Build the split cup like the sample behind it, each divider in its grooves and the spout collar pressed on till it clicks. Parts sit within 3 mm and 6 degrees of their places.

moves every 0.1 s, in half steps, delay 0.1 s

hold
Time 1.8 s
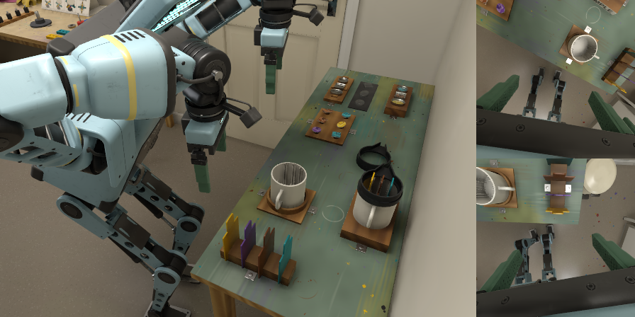C541 R484619379500600500479500402110e420555336 L518605438500600500479500402110e513569513

Le506510498
Le512520493
Le516528491
hold
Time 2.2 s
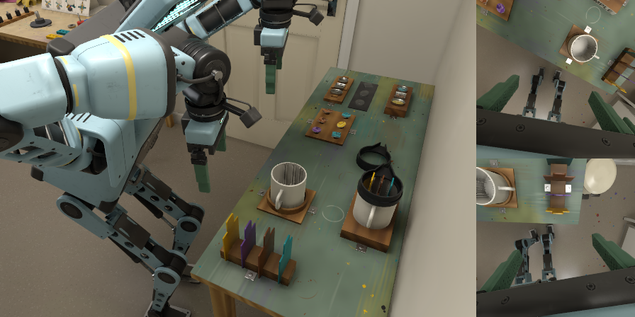C541 R484619379500600500479500402110e420555336 L518605438500600500479500402110e515573512

hold
hold
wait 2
B500500499
B500500493
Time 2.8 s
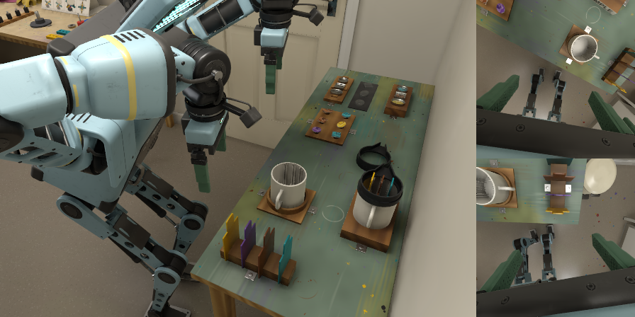C541 R484619379500600500479500402110e420555336 L518605438500600500479500402110e516574511

B500501482
B501501468
B501502456
B502502447
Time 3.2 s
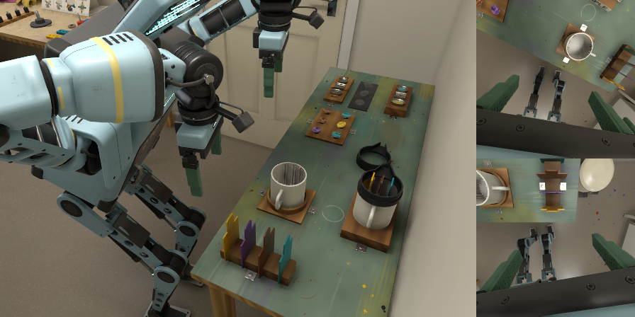C541 R478619375500600500472500404110e410555336 L516605431500600500472500404110e520574502

B502502439
B502503431
B502503427
B502503424
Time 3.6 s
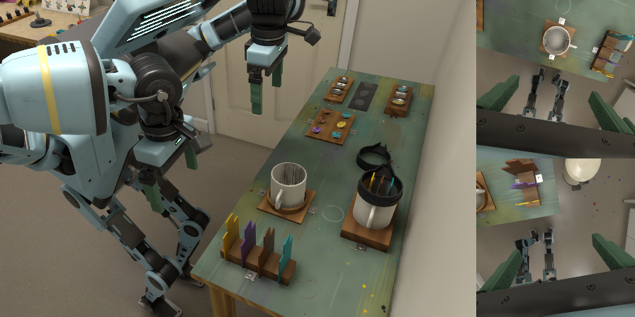C541 R462619364500600500454500411110e386555340 L510605412500600500454500411110e528574481

B502503424
B502503426
B502502430
B501502436
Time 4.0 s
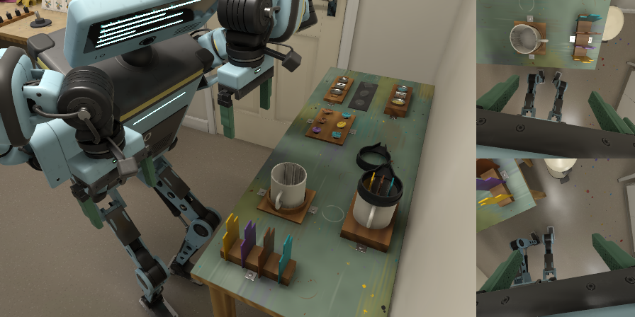C541 R440619357500600500435500424110e361555350 L498605392500600500435500424110e531574455

B501502444
B501502453
B501502464
B501501476
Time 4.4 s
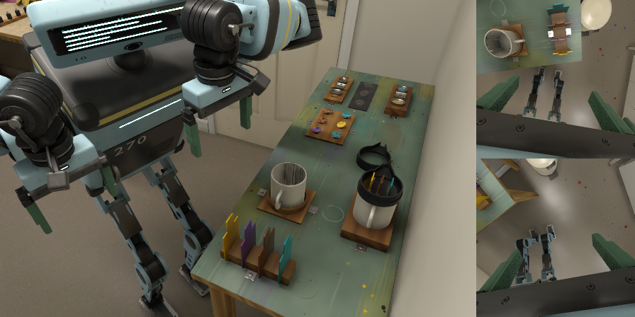C541 R424619354500600500424500435110e346555359 L486605380500600500424500436110e530574438

B500500489
hold
hold
hold
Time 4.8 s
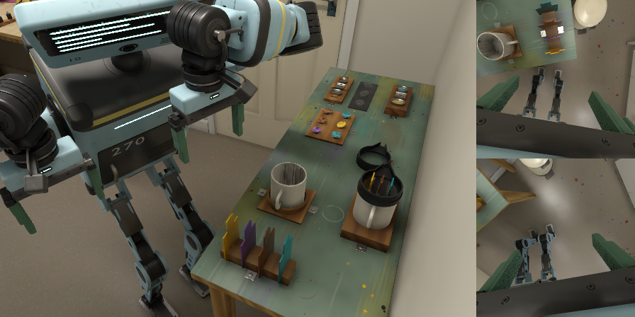C541 R420619354500600500422500438110e344555361 L484605378500600500422500438110e529574436

hold
hold
hold
L506528495500522500460
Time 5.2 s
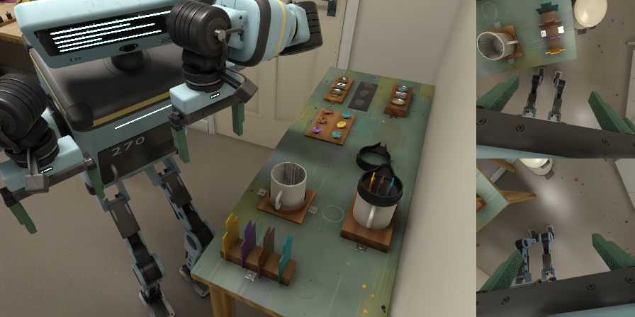C541 R421619354500600500422500438110e344555361 L484605378500600500422500438110e529574436

L513558490500546500460
L516576488500566500460e523538498
L516582488500582500460e520532500
L514584489500588500460e522546496
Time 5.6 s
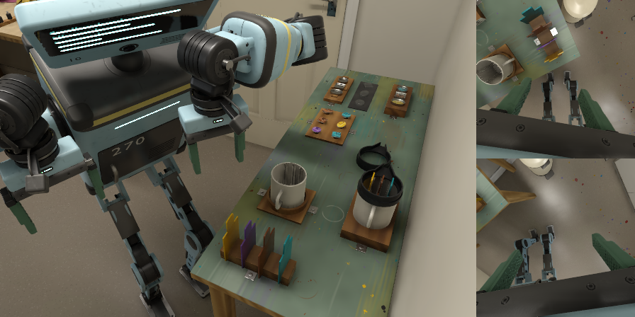C541 R421619354500600500422500438110e344555361 L487620376500600500402500480060e534582435

L513584490500588500464e523562490
L511584492500582500500e520558493
L510584493500570500500
L506572495500542500500
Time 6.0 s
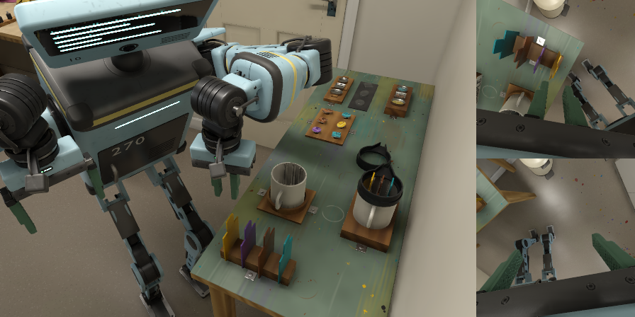C541 R421619354500600500422500438110e344555361 L489638374500600500408500539024e538594434

L503556498500516500500
L502530499
L500510500
hold
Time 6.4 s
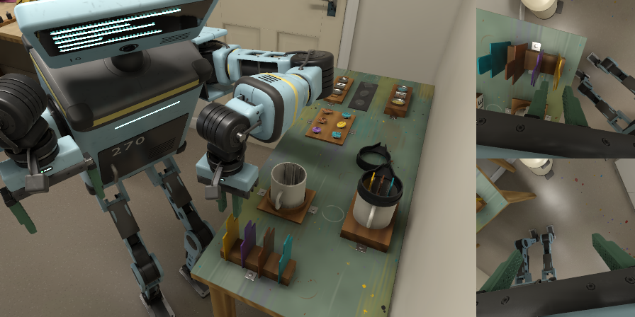C541 R421619354500600499422500438110e344555361 L490646374500600500411500546024e539599433

hold
L496520501
L494542499
L494550499500502500500
L499544498
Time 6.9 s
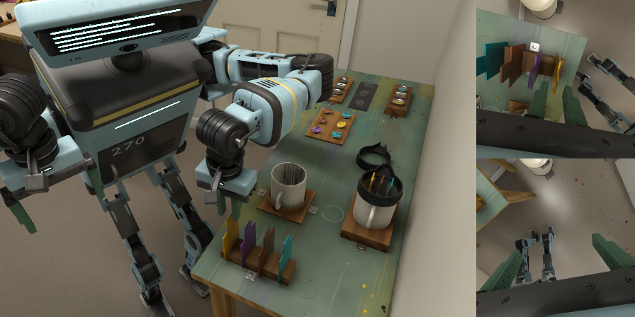C541 R421619354500600499422500438110e344555361 L489652374500600500411500546024e539603433

L500526500
hold
hold
L500500500500500500476
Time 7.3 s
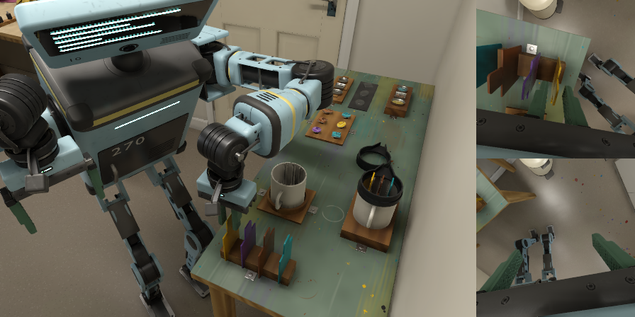C541 R421619354500600499422500438110e344555361 L489656374500600500411500547024e540605433

hold
hold
hold
L500494500
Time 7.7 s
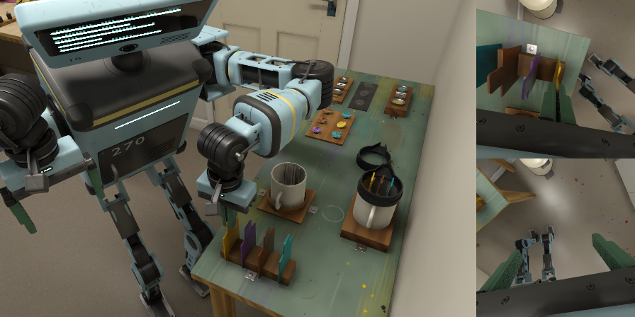C541 R421619354500600499422500438110e344555361 L489656374500600500412500547002e540605433

L500464500e500474503
L500430500e494454505
L500406500
L501396504
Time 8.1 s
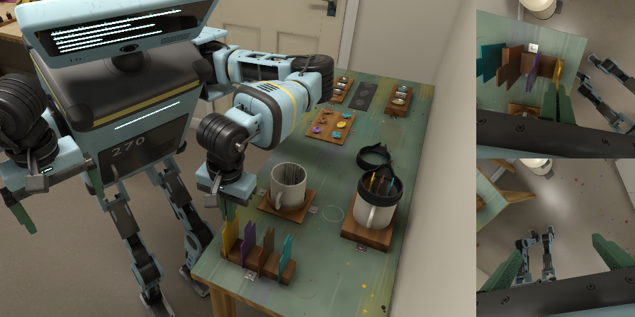C541 R421619354500600500422500438110e344556361 L489646374500600500411500546002e538597433

L511394514
L523408530e509452531
L541436554e530452563
L555466573e544466582
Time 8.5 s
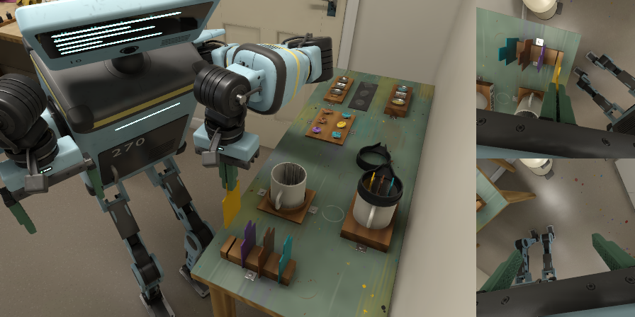C541 R420619354500600499422500438110e344555361 L492625378500600500411500547002e540586441

L564490585e551494587
L565498586e552510591
L565500586e547516595
L565500586
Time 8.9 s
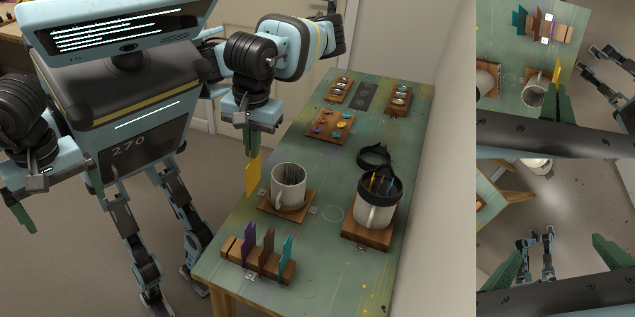C541 R421619354500600500422500438110e344555361 L506623397500600500411500546002e551587461

L563506583
L559514578
L541526554
L522532529
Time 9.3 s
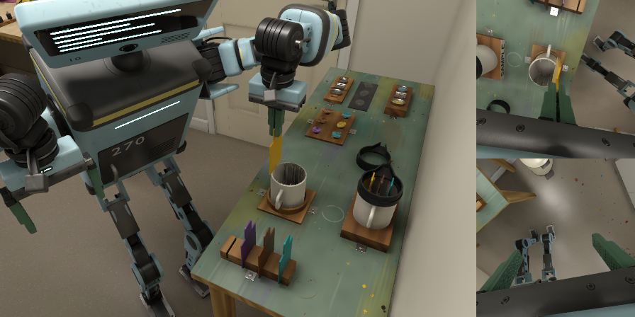C541 R421619354500600500422500438110e344555361 L519624414500600500411500546002e557593479

L507524510
L501508502
hold
L500500500
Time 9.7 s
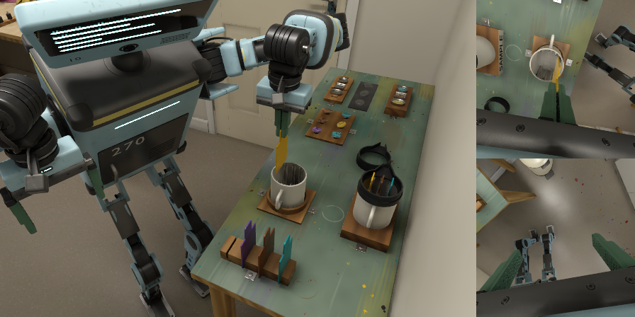C541 R421619354500600499422500438110e344555361 L521628416500600500411500547002e558595481

L500502500
L502512499
L502520499
L502526499e502506506
L500528500
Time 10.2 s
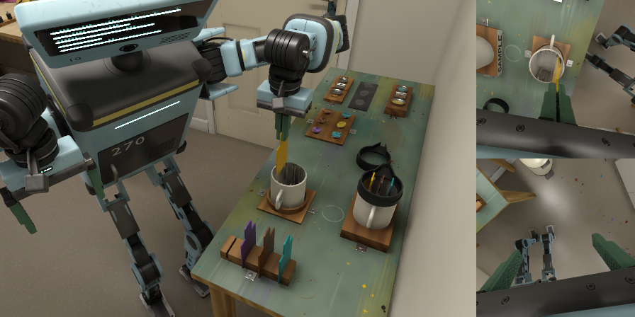C541 R421619354500600500422500438110e344555361 L521632416500600500411500546002e558597482

L500532500
L500540500
L500556500
L500570500
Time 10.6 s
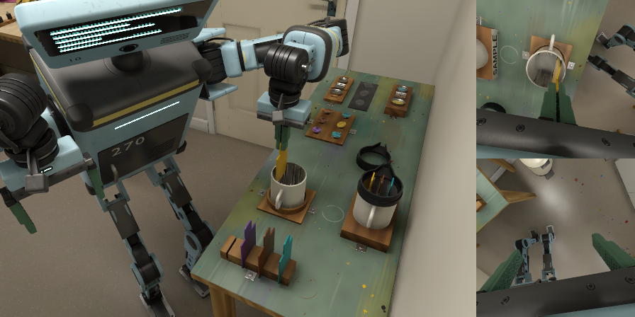C541 R421619354500600499422500438110e344555361 L521642416500600500412500547002e559601482

L500568500
L500558500e504522505
L500542500e502512503
L500528500
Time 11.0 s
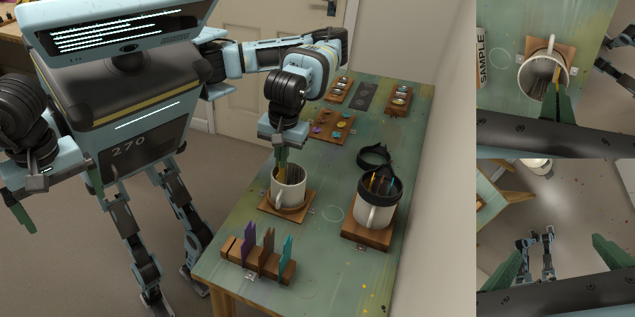C541 R421619354500600499422500438110e344555361 L521654416500600500411500547002e560606483

L500514500
L500508500
hold
hold
L500508500500500500511
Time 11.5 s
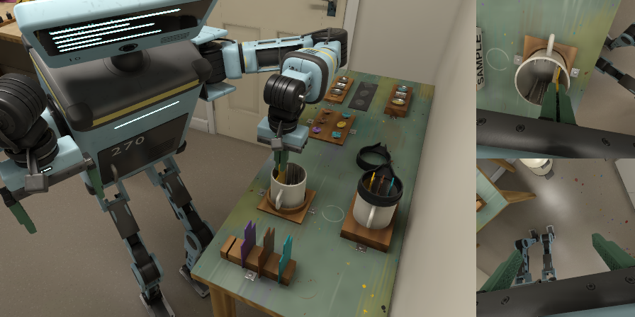C541 R420619354500600499422500438110e344555361 L521655416500600500411500547002e560606483

hold
hold
hold
L500484500
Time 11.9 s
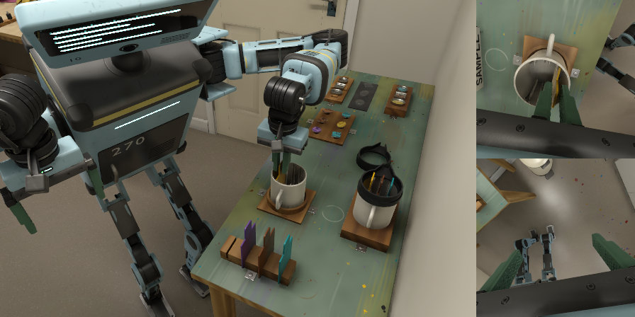C541 R421619354500600500422500438110e344555361 L521656416500600500411500547013e560607483

L500458500
L496446485500500500511
L491450462
L485466436
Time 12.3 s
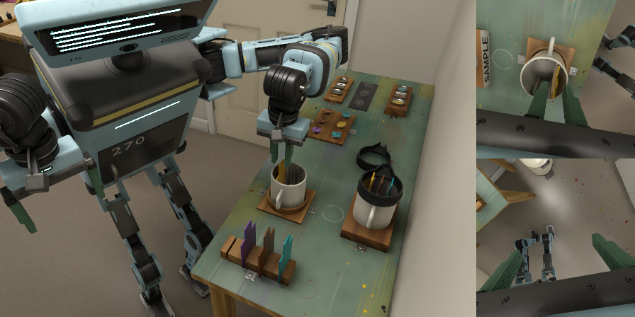C541 R421619354500600499422500438110e344555361 L520647412500600500411500547024e559603479

L480484417e484480419
L476494405
L475498401
L476500402
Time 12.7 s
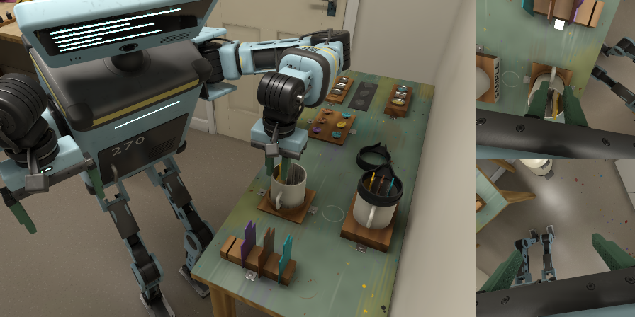C541 R421619354500600499422500438110e344555361 L515644393500600501411500546024e554600459

L476500402
L476500402
L476502402e451494422
L480508417e454498432
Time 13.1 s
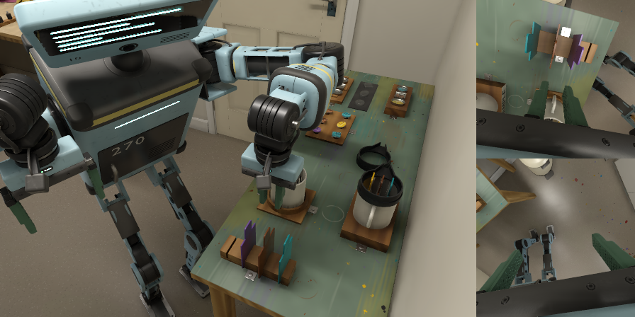C541 R421619354500600499422500438110e344555361 L510644372500600501411500546024e544599441

L487516442e467502457
L494518469e484506479
L499508488e495504494
Le501502502
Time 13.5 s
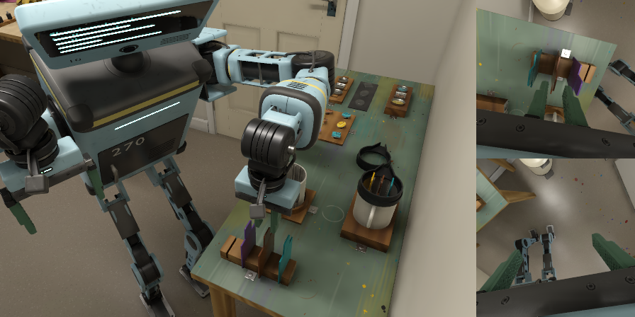C541 R421619354500600499422500438110e344555361 L508647363500600500411500546024e540599434

hold
L500500500
L500512500
L500530500
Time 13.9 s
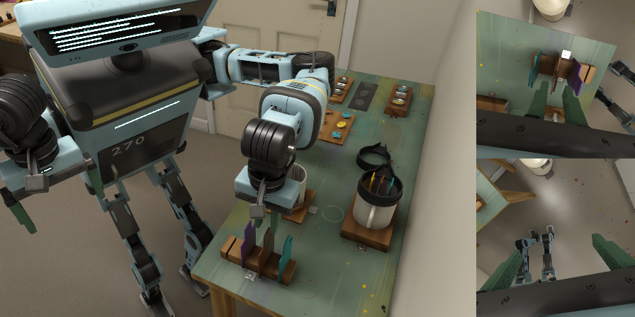C541 R421619354500600499422500438110e344555361 L508648363500600500411500547024e540600434

L501540502
L501542502
L500530500
L500514500
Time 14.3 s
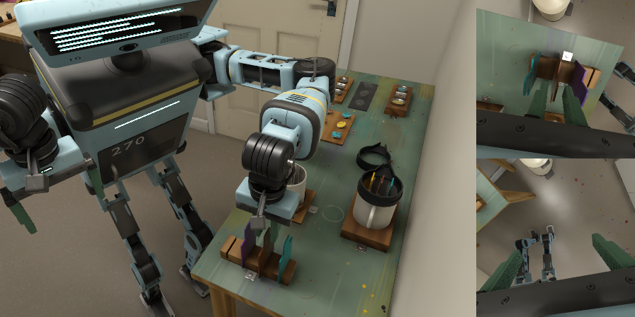C541 R421619354500600500422500438110e344555361 L508656364500600500411500546024e541605434

hold
L500500500500500500476
hold
hold
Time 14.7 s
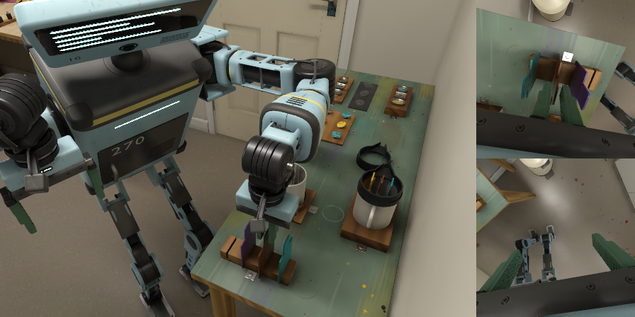C541 R421619354500600499422500438110e344555361 L508656364500600500411500546003e541605434

hold
L500496500
L500468500
Re501500502 L500436500e494464502
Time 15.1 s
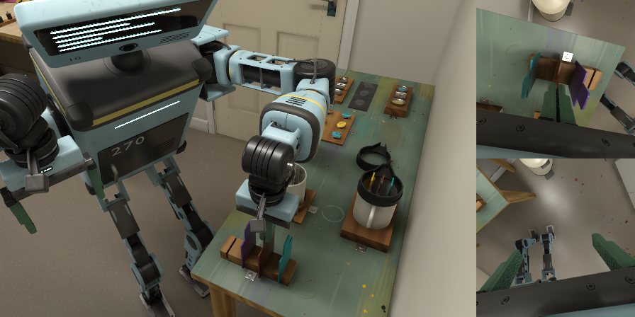C541 R421619354500600500422500438110e344555361 L508654364500600500411500546002e541604434

L500414500e490448503
L500404503
L500398507
L506404518
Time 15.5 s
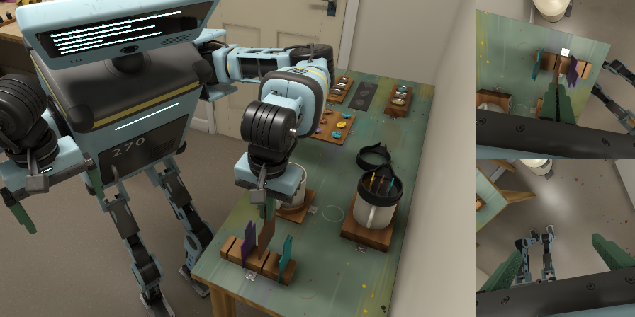C541 R420619354500600500422500438110e344555361 L509633364500600500411500546002e538593435

L517424542e514462535
L525444566e530458563
L531470584e541468581
L532492591e547492585
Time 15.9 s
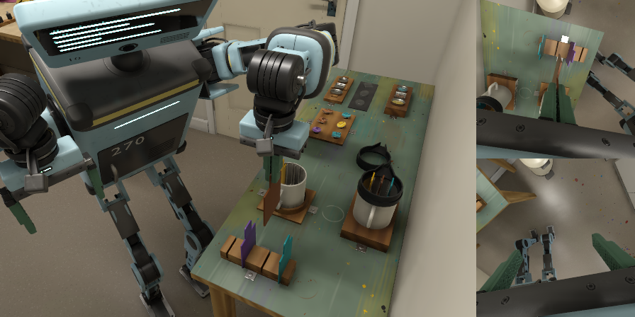C541 R421619354500600500422500438110e344555361 L513621377500600500411501546002e543585446

L532500596e546506588
L534502595e541510587
L534502595e537514592
L533502593e529514588
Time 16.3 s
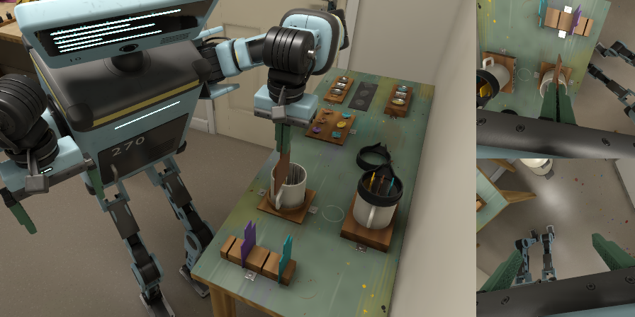C541 R421619354500600500422500438110e344555361 L521621398500600500411500546002e552587466

L529512586
L525522574
L514534545
L506538518
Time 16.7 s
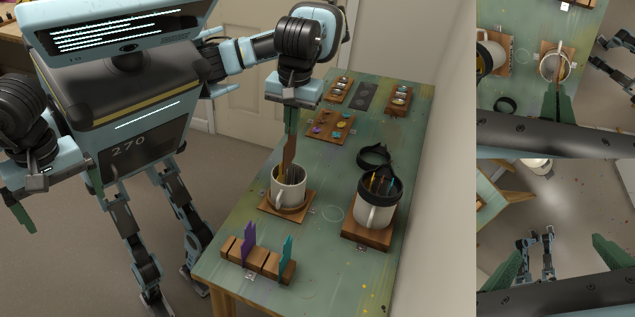C541 R421619354500600500422500438110e344555361 L526625413500600500411500546002e557592481

L501526502
hold
L500500500
hold
L500500500
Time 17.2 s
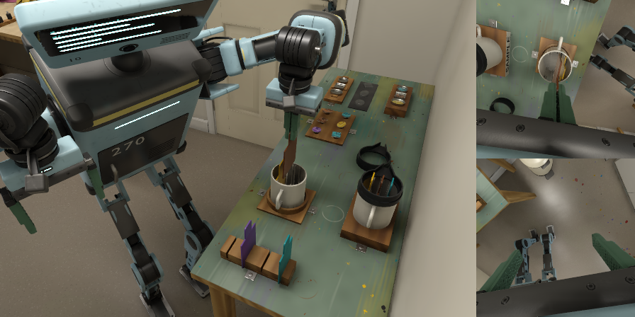C541 R421619354500600499422500438110e344555361 L526629414500600500411500546002e557593482

L500508500
L500518500
L501524502
L501528502
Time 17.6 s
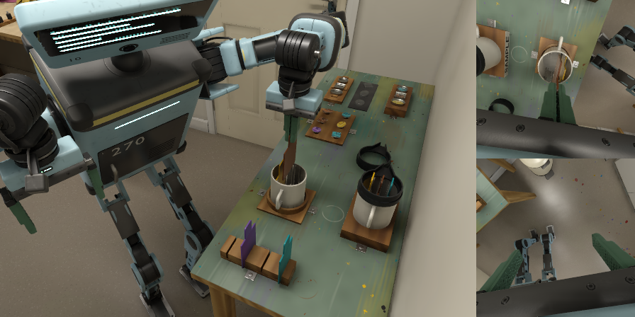C541 R421619354500600499422500438110e344555361 L526632414500600500411500546002e558595482

L500532500
L499540498e504512505
L499556498e505518506
L500568500e506524508
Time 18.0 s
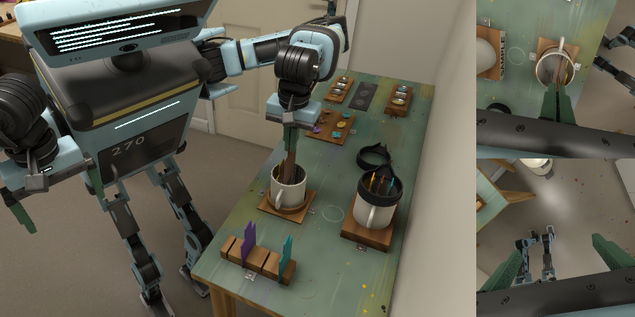C541 R421619354500600499422500438110e344555361 L526641414500600500411500546002e558598483

L501568502
L500558500
L500542500
L500528500
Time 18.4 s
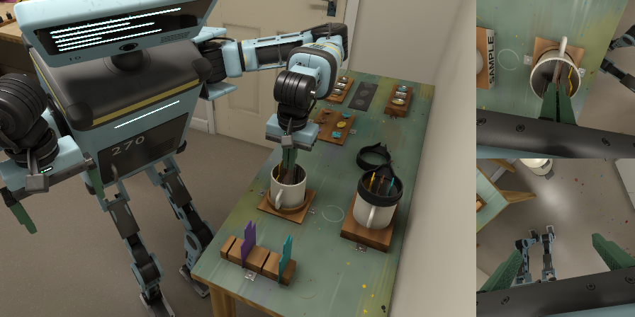C541 R421619354500600500422500438110e344555361 L526654414500600500411500547002e559604484

L500514500
hold
L500504500
hold
L500504500500500500511
hold
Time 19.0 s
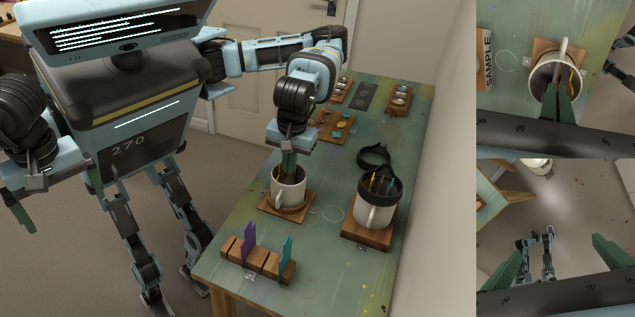C541 R420619354500600499422500438110e344554361 L526655414500600500411500547002e559605484

hold
hold
L500494500
L500472500
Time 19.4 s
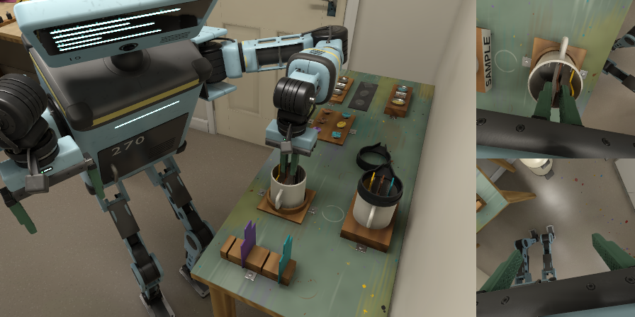C541 R421619354500600500422500438110e344555361 L526656414500600500411500547013e559605484

L499450496500500500511
L497446472
L492458446
L488476421e486476425
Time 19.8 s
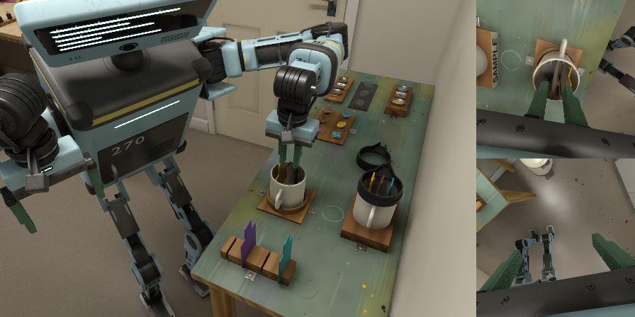C541 R421619354500600499422500438110e344554361 L525646410500600500411500546024e558600477

L486492405
L486498398
L486500398
L486500398
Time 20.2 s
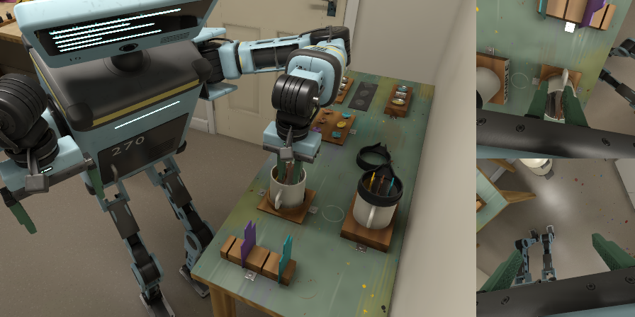C541 R421619354500600499422500438110e344555361 L522644389500600501411500547024e553598457

L484500396
L486502398e451496415
L486504402e447498420
L490512427e458504441
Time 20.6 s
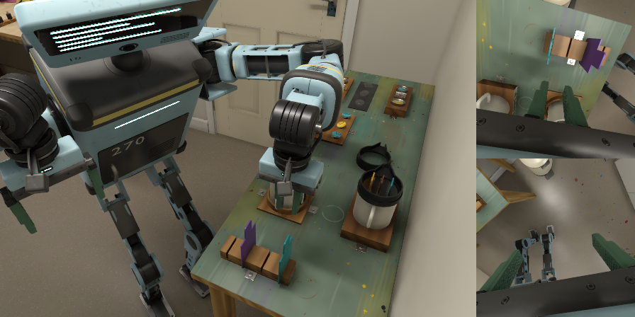C541 R421619354500600499422500438110e344555361 L519644367500600501411500547024e542597438

L494520452
L499516478
hold
hold
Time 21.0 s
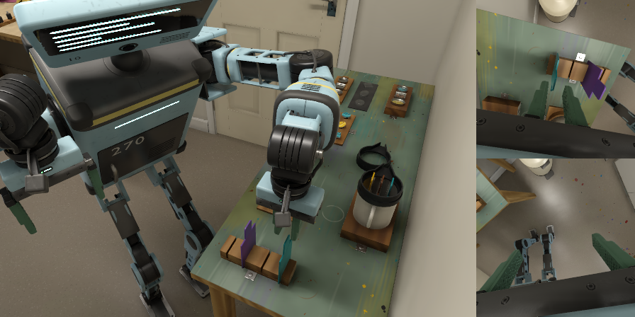C541 R421619354500600499422500438110e344555361 L518647358500600500411500547024e539599433

hold
hold
L500518497
L500538497
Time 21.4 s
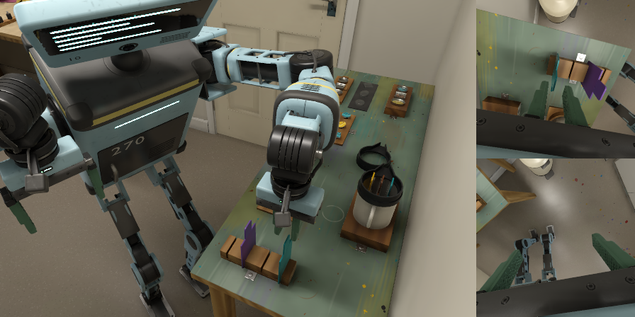C541 R421619354500600499422500438110e344555361 L518647359500600500411500546024e539600433

L500544497
L502538499
L501522502
hold
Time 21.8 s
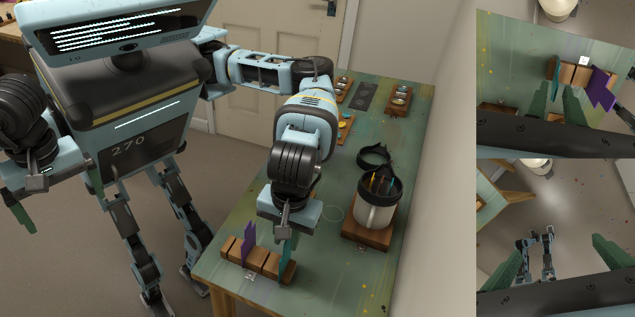C541 R421619354500600500422500438110e344555361 L518656358500600500411500547024e540604433

hold
L499500498500500500476
hold
hold
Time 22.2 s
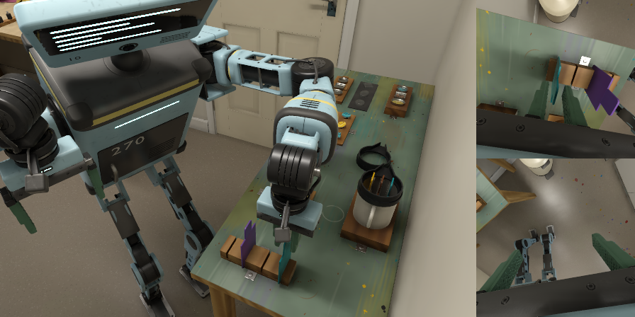C541 R421619354500600500422500438110e344555361 L518656358500600500411500546008e540604433

hold
L500494500
L500468500
L500436500e493466500
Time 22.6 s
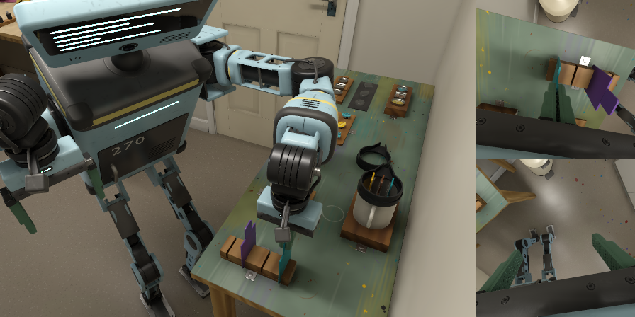C541 R421619354500600500422500438110e344555361 L518653358500600500411500546002e539603433

L500412500e488454501
L500400503e486450501
L502400509501500502500e486450505
L506404521e494450515
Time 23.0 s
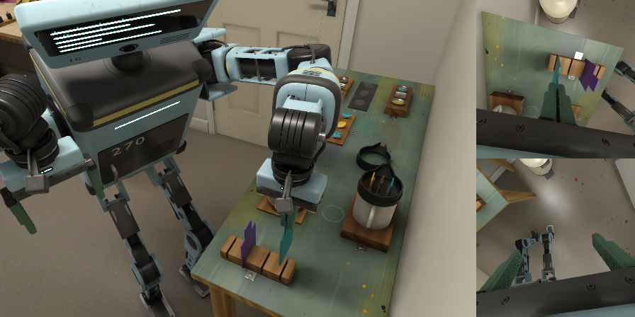C541 R421619354500600499422500438110e344555361 L518633359500600500411500546002e537592433

L511424547
L517448572
L523474590500500500500
L524492598
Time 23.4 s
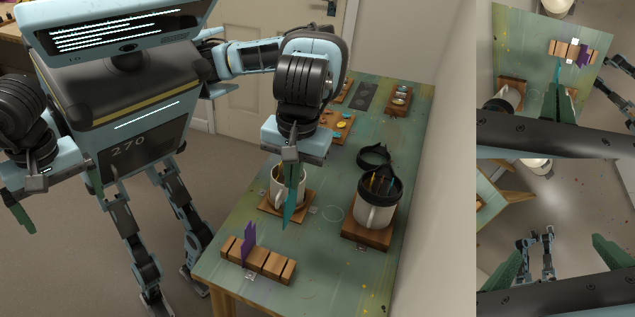C541 R421619354500600500422500438110e344555361 L522621373500600500411500547002e543587445

L523500600e549504591
L523502600e542504591
L522502599
L524504598
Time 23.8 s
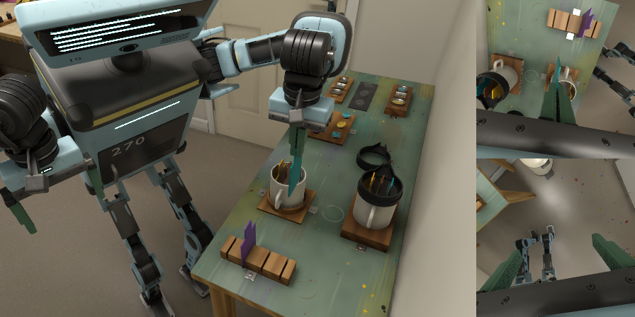C541 R421619354500600500422500438110e344555361 L527621395500600500411500547002e553588465

L522512592
L517524580
L512534549
L504538519
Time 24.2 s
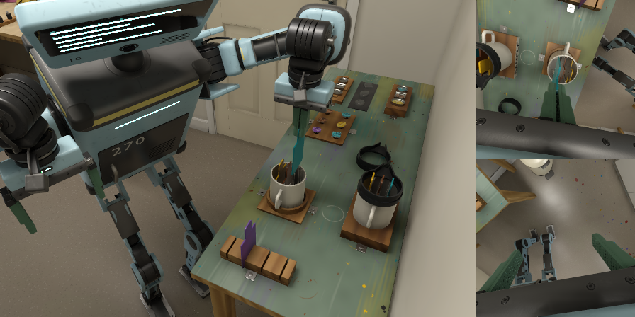C541 R421619354500600499422500438110e344555361 L530625411500600500411500546002e557593480

L501526502
hold
L500500500
hold
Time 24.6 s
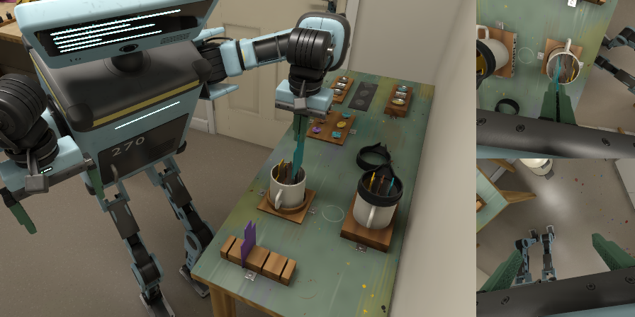C541 R421619354500600500422500438110e344555361 L531629411500600500411500547002e558595481

L500502500
L499510498e498494501
L496518498499502498500e501500504
L497522500
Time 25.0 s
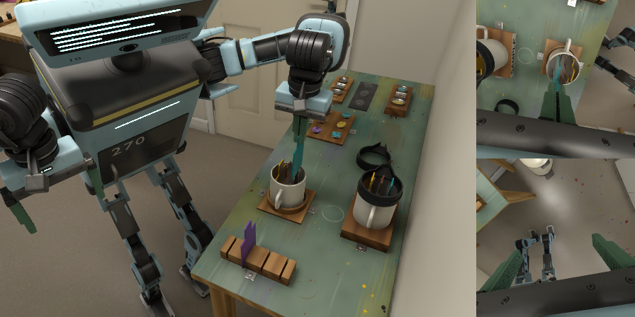C541 R421619354500600499422500438110e344555361 L530631411500600500412500547002e557595481

L500526500
L500534500
L500542500
L500556500
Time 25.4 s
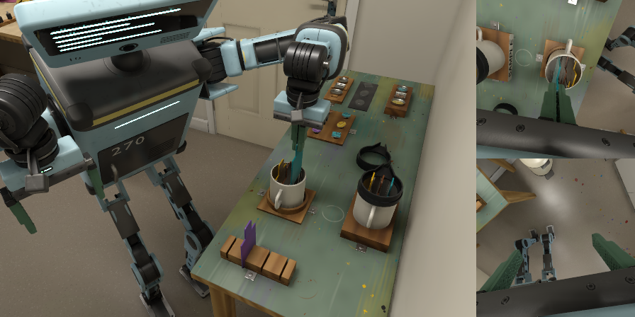C541 R421619354500600500422500438110e344555361 L530638411500600500412501547002e558598482

L500568500
L500568500
L500558500e502520503
L500542500e502514503
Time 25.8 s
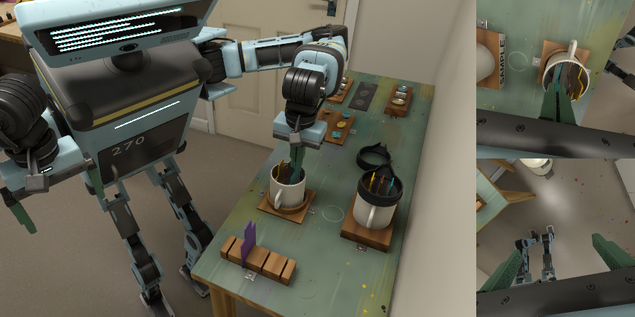C541 R421619354500600500422500438110e344555361 L530652411500600500412500547002e559604483

L500528500e501510502
L500514500e501504502
hold
hold
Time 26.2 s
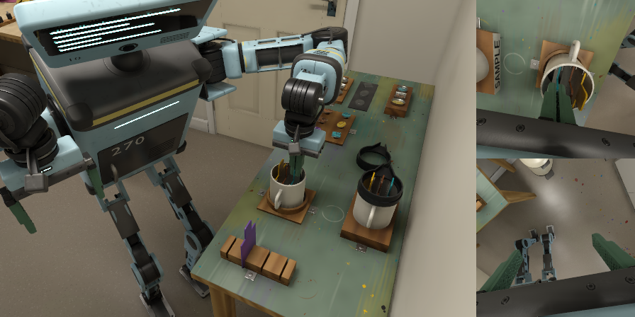C541 R420619354500600499422500438110e344555361 L530655411500600500412501547002e559605483

hold
L501506502500500500511
hold
hold
hold
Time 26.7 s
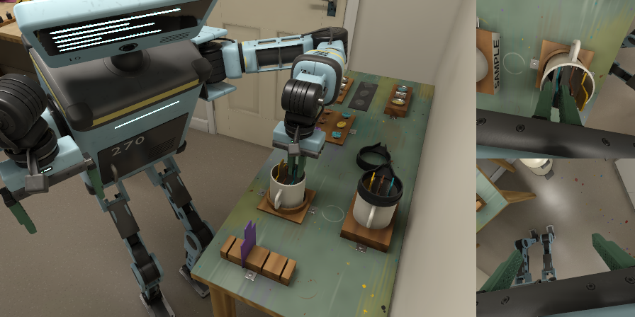C541 R421619354500600500422500438110e344555361 L530656411500600500412501547013e560606483

L499494498
L500470500
L507446502500500500540
L528446517500500500540
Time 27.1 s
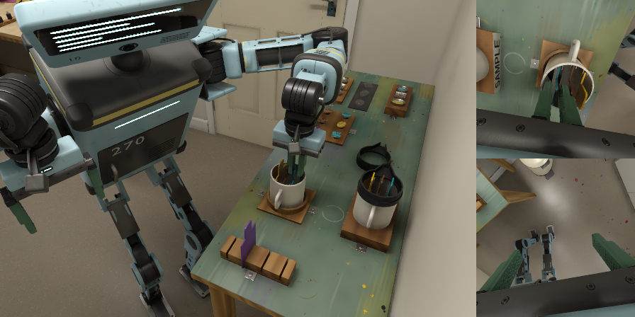C541 R421619354500600500422500438110e344555361 L530652411500600500412501547013e559604483

L553460533500500500540
L575478546501502502540
L588492554501504502540e496508568
L593500557500506500540e493508573
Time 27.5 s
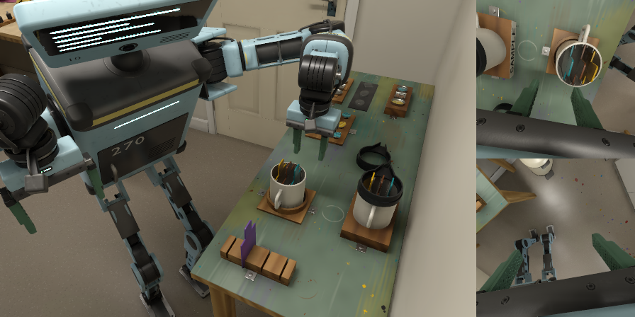C541 R421619354500600500422500438110e344555361 L543644419500600500412500548066e559604496

L595500559499506498537
L592500558500506500500
L591502557502506499500
L593502557502506499500
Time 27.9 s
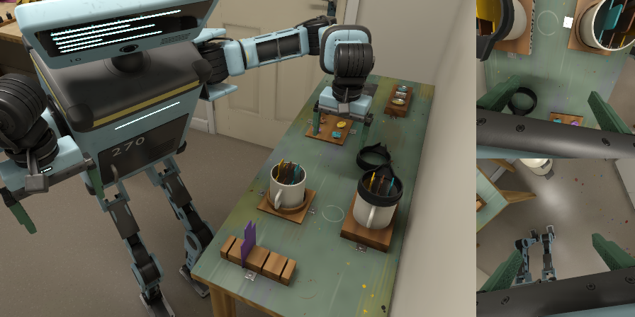C541 R420619354500600500422500438110e344555361 L563644432499600499415500552110e557607508

L593502557500506500500
L592510556500506500500
L588522554502506499500e491504522
L575548546500506497500
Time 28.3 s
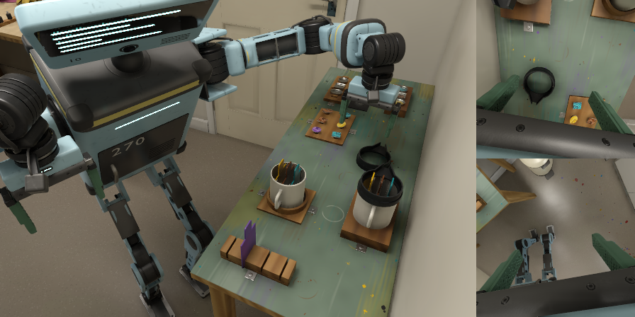C541 R421619354500600500422500438110e344555361 L584646444499600500417499556110e555609514

L561572537500506497500
L537594522500504500500
L516598508500502500500
L504584502
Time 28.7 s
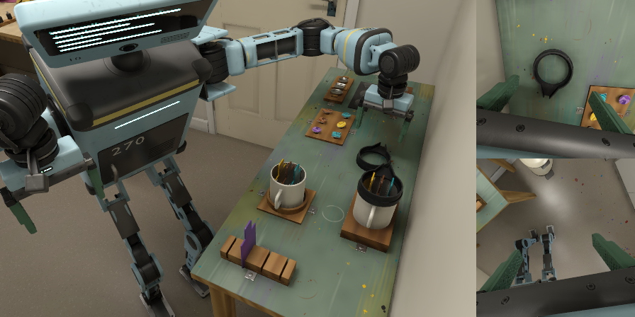C541 R421619354500600499422500438110e344555361 L595663451499600500419499559110e554613517

L500560500
L499530498
L499510498
hold
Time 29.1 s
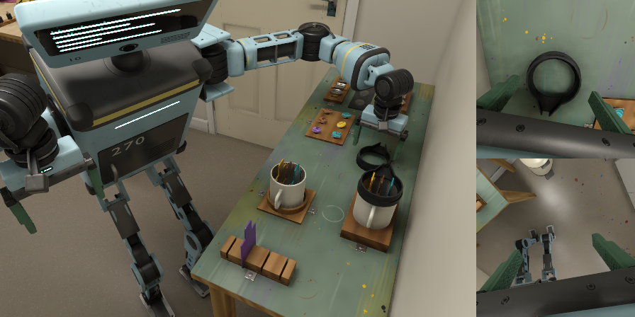C541 R421619354500600499422500438110e344555361 L595673451499600500419499559110e554615517

L500500500
L500500500
L502512496
L501524492
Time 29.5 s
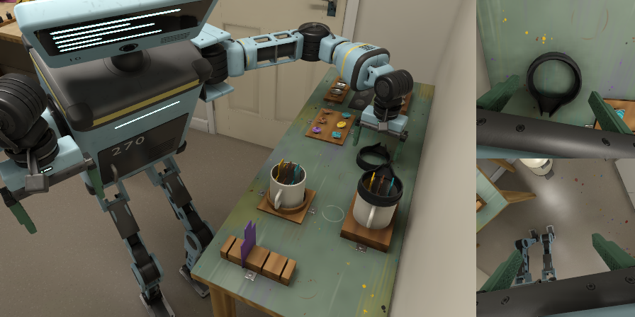C541 R421619354500600499422500438110e344555361 L595675451500600500419500559110e555615517

L501528494
L500524497
L498516501
hold
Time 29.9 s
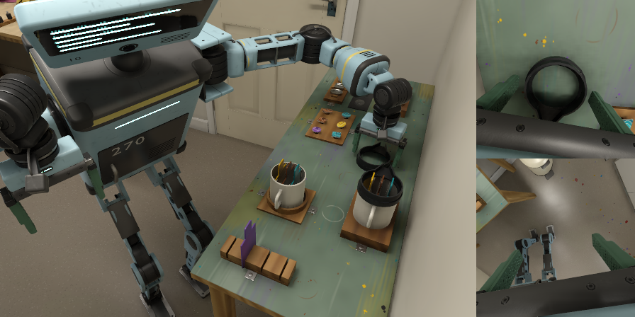C541 R421619354500600499422500438110e344555361 L595680450499600500419499559110e555616516

L500500500
L500498500499500498460
L500500500499502498460
L500500500500500500460
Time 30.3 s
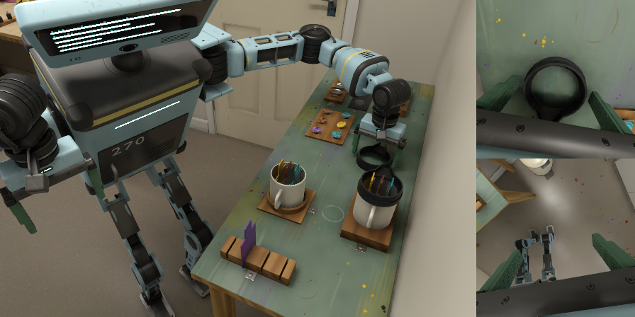C541 R421619354500600499422500438110e344555361 L595680450500600499420500560110e555616516

hold
hold
L500500500500500500460
L500500500500500500490
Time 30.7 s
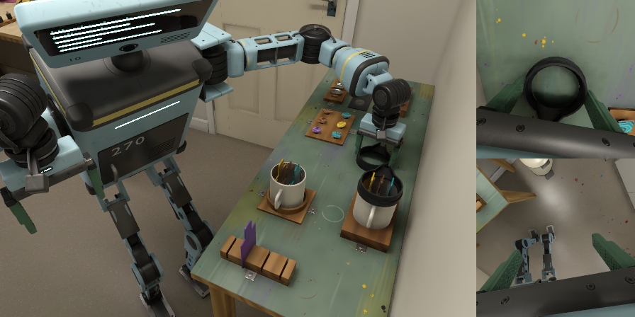C541 R421619354500600499422500438110e344555361 L595680450500600500419500559091e555616516

L500500500500500500490
L500494500500500500490
L500468500
L499436498e501480502
L496412498
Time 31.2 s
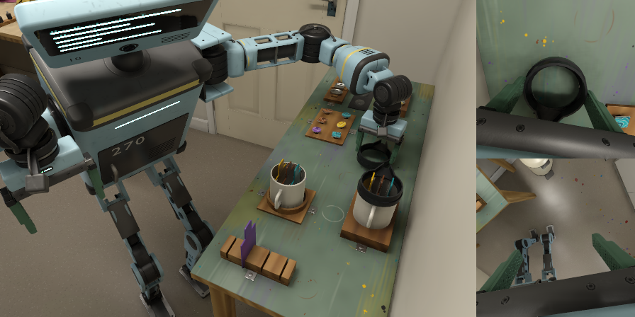C541 R421619354500600500422500438110e344555361 L595673450500600500419500559091e555615516

L492400496
L484400492501498502500
L475404486501496502500
L459412479500496500500
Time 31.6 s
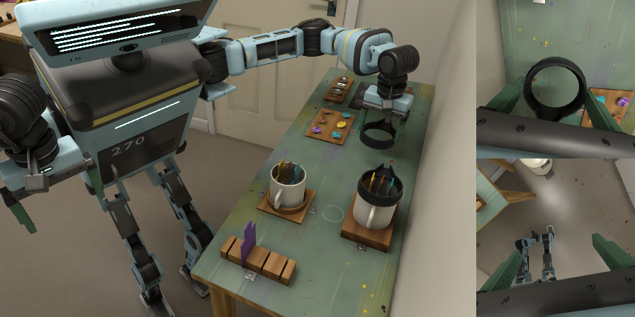C541 R421619354500600499422500438110e344555361 L592651448500600500419500558091e555610515

L447422473500496500500
L432440463500496500500e502476483
L420460457500494500500
L413480455501494502500
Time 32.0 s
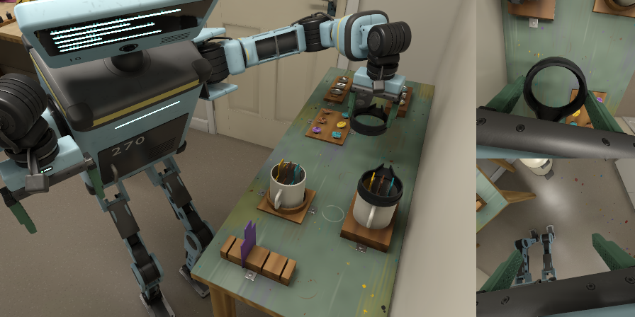C541 R421619354500600500422500438110e344555361 L577638441501600500416501555091e556606512

L409494453501496502500
L409500453501496502500
L409500453498496501500
L408500452498496501500e507486460
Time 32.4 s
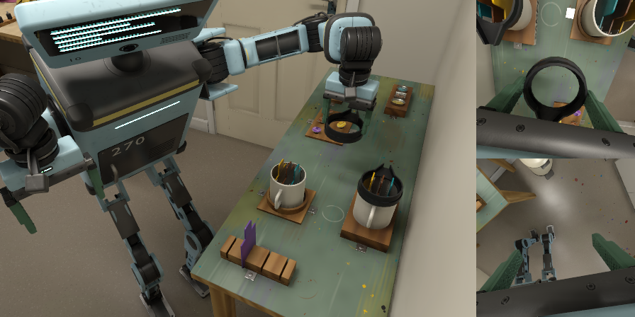C541 R421619354500600499422500438110e344555361 L557637430500600500415500552091e557604505

L408498452498494501500e505478451
L408498452501494502500e505478444
L411502452501496502500e504482439
L415506454500496500500e501482434
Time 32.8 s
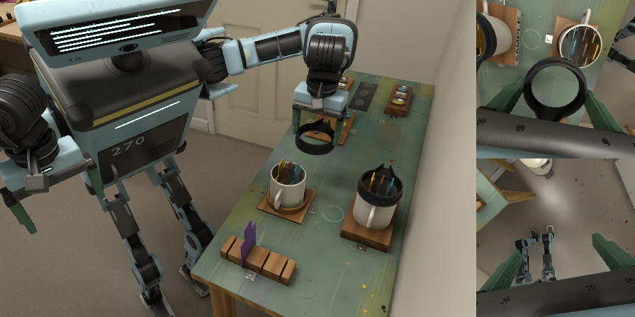C541 R421619354500600500422500438110e344555361 L537637420500600501413500549091e558600492

L424512459
L448524474
L475530486
L492522496
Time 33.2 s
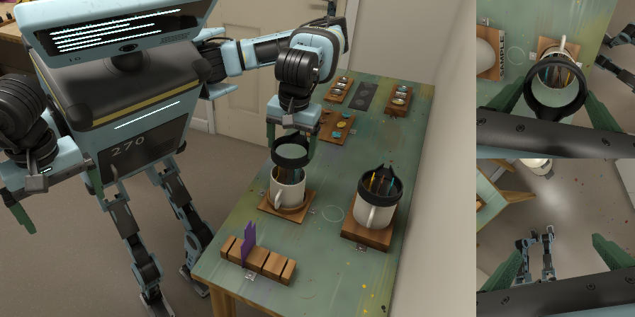C541 R420619354500600500422500438110e344555361 L526641414500600500412500548091e558599483

hold
hold
hold
L502520499
L502538499
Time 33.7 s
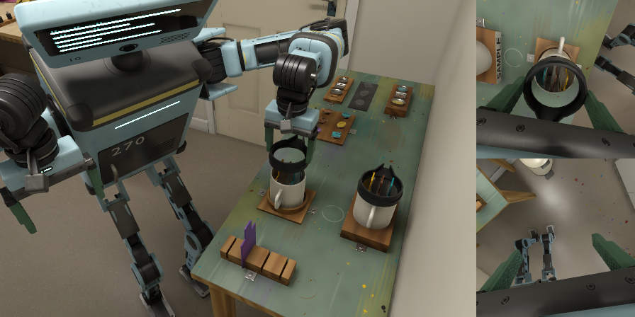C541 R420619354500600499422500438110e344555361 L525643414500600500412500548091e559600483

L500542500
L500538500
L500532500
L500524500
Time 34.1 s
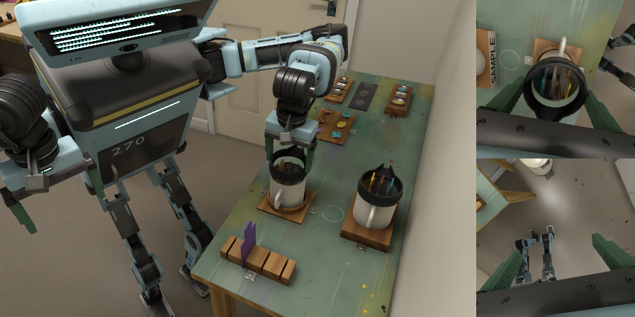C541 R421619354500600500422500438110e344555361 L525652414500600500412500548091e559604483

L500520500
L500518500
L500512500
hold
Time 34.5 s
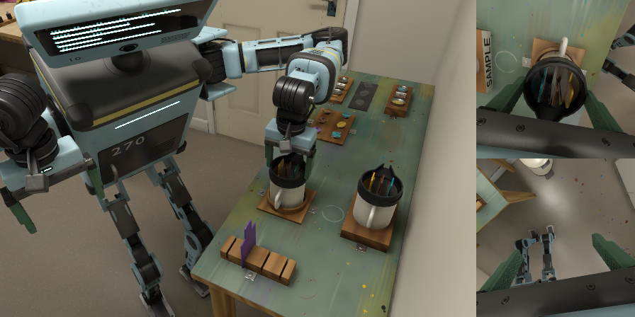C541 R421619354500600500422500438110e344555361 L525656414500600500412500548091e560606483

hold
L500508500
L500516500
L500524500
L500530500e502502503
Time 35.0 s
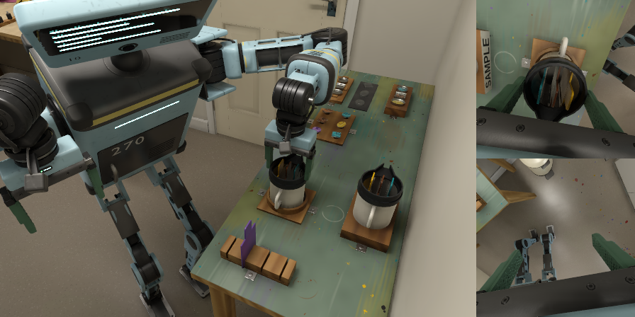C541 R420619354500600499422500438110e344555361 L525656414500600500412500548091e560606483

L500532500e500506500
L500534500
L502536499
hold
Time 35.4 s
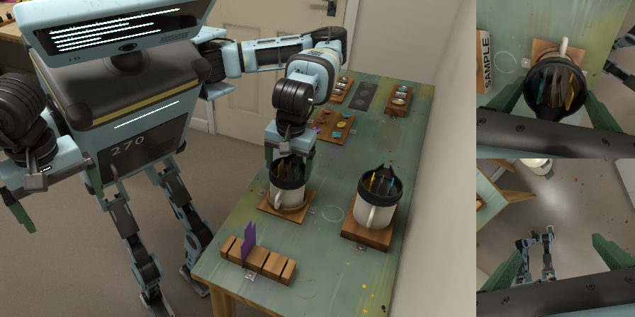C541 R420619354500600499422500438110e344555361 L525656414500600500412500548091e560606483

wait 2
L500520500
L500506500
L500498500
L500492500
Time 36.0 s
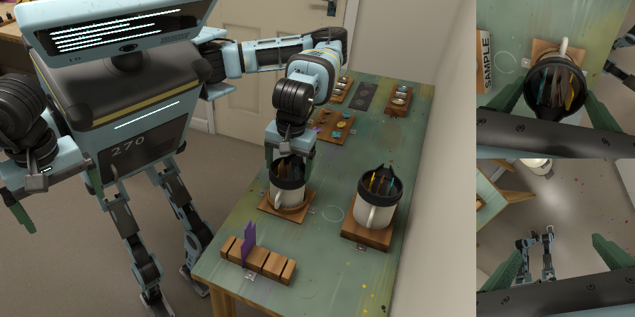C541 R421619354500600500422500438110e344555361 L526656414500600500412500548091e560606483

L500490500
hold
hold
hold
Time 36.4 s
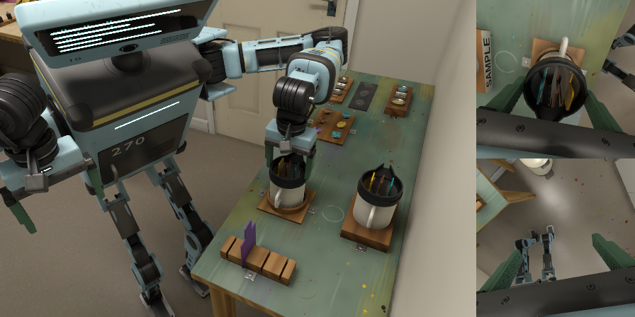C541 R421619354500600499422500438110e344555361 L526655414500600500412500548091e559605483

L500504500
L500510500500500500519
hold
hold
hold
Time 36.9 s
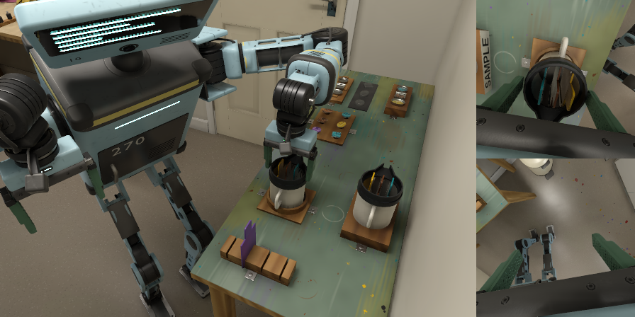C541 R421619354500600499422500438110e344555361 L526656414500600500412500548110e560606483

L500498500
L500476500
L500450500
L500432503e496466505
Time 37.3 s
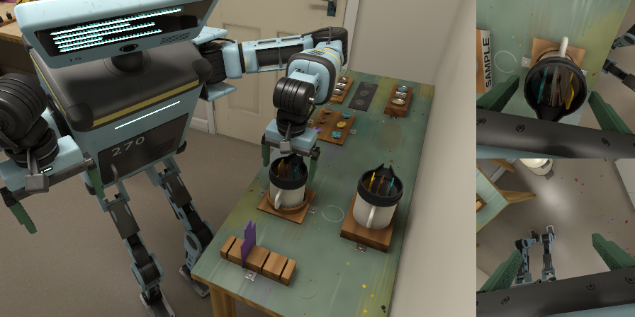C541 R421619354500600500422500438110e344555361 L526653414500600500412500548110e559604483

L503426510
L513426528
L522436546
L527446560
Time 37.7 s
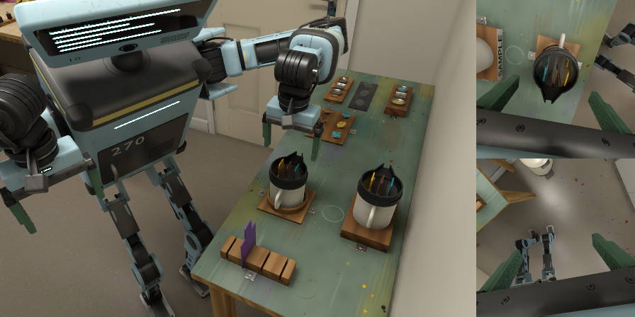C541 R420619354500600500422500438110e344555361 L528637418500600500412500548110e558598489

L530458563
L525470554
L518480537
L509490518500500500500
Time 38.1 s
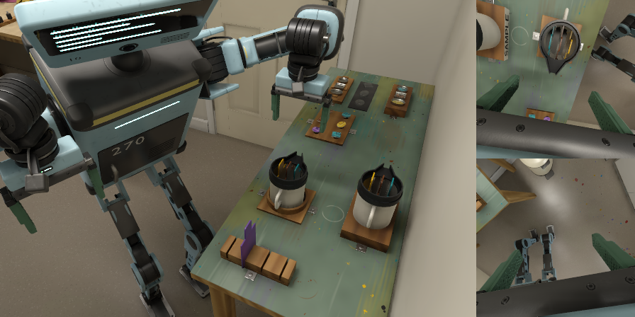C541 R421619354500600500422500438110e344555361 L533629430500600500412500548110e557599500

hold
L500500500
hold
hold
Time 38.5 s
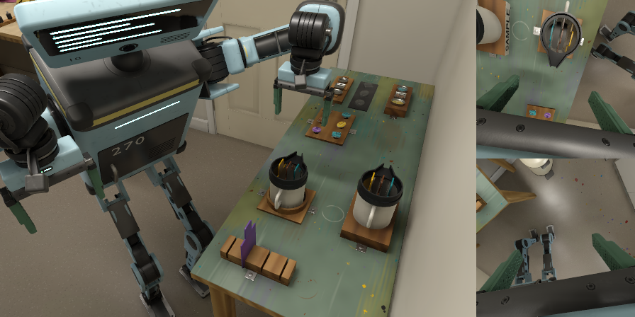C541 R421619354500600500422500438110e344555361 L534628431500600500412500548110e557599501

hold
hold
hold
hold
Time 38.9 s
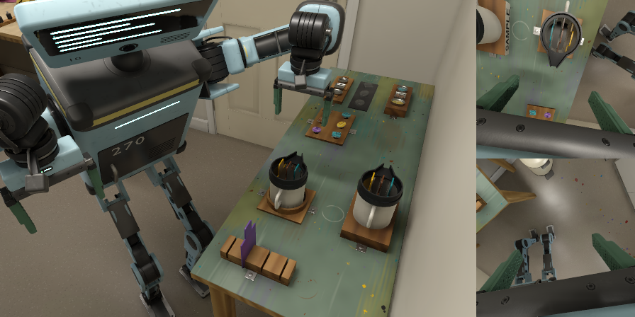C541 R421619354500600499422500438110e344555361 L534628431500600500412500548110e557599501

hold
hold
hold
hold
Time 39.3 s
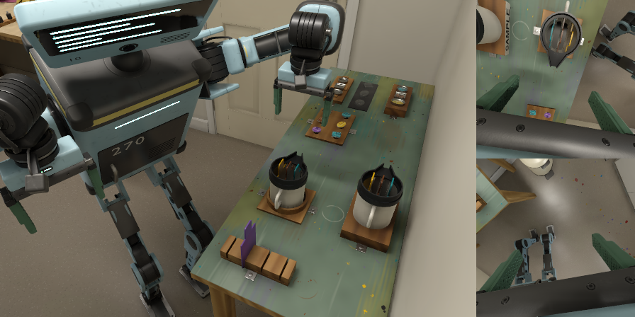C541 R421619354500600499422500438110e344555361 L534628431500600500412500548110e557599501

done
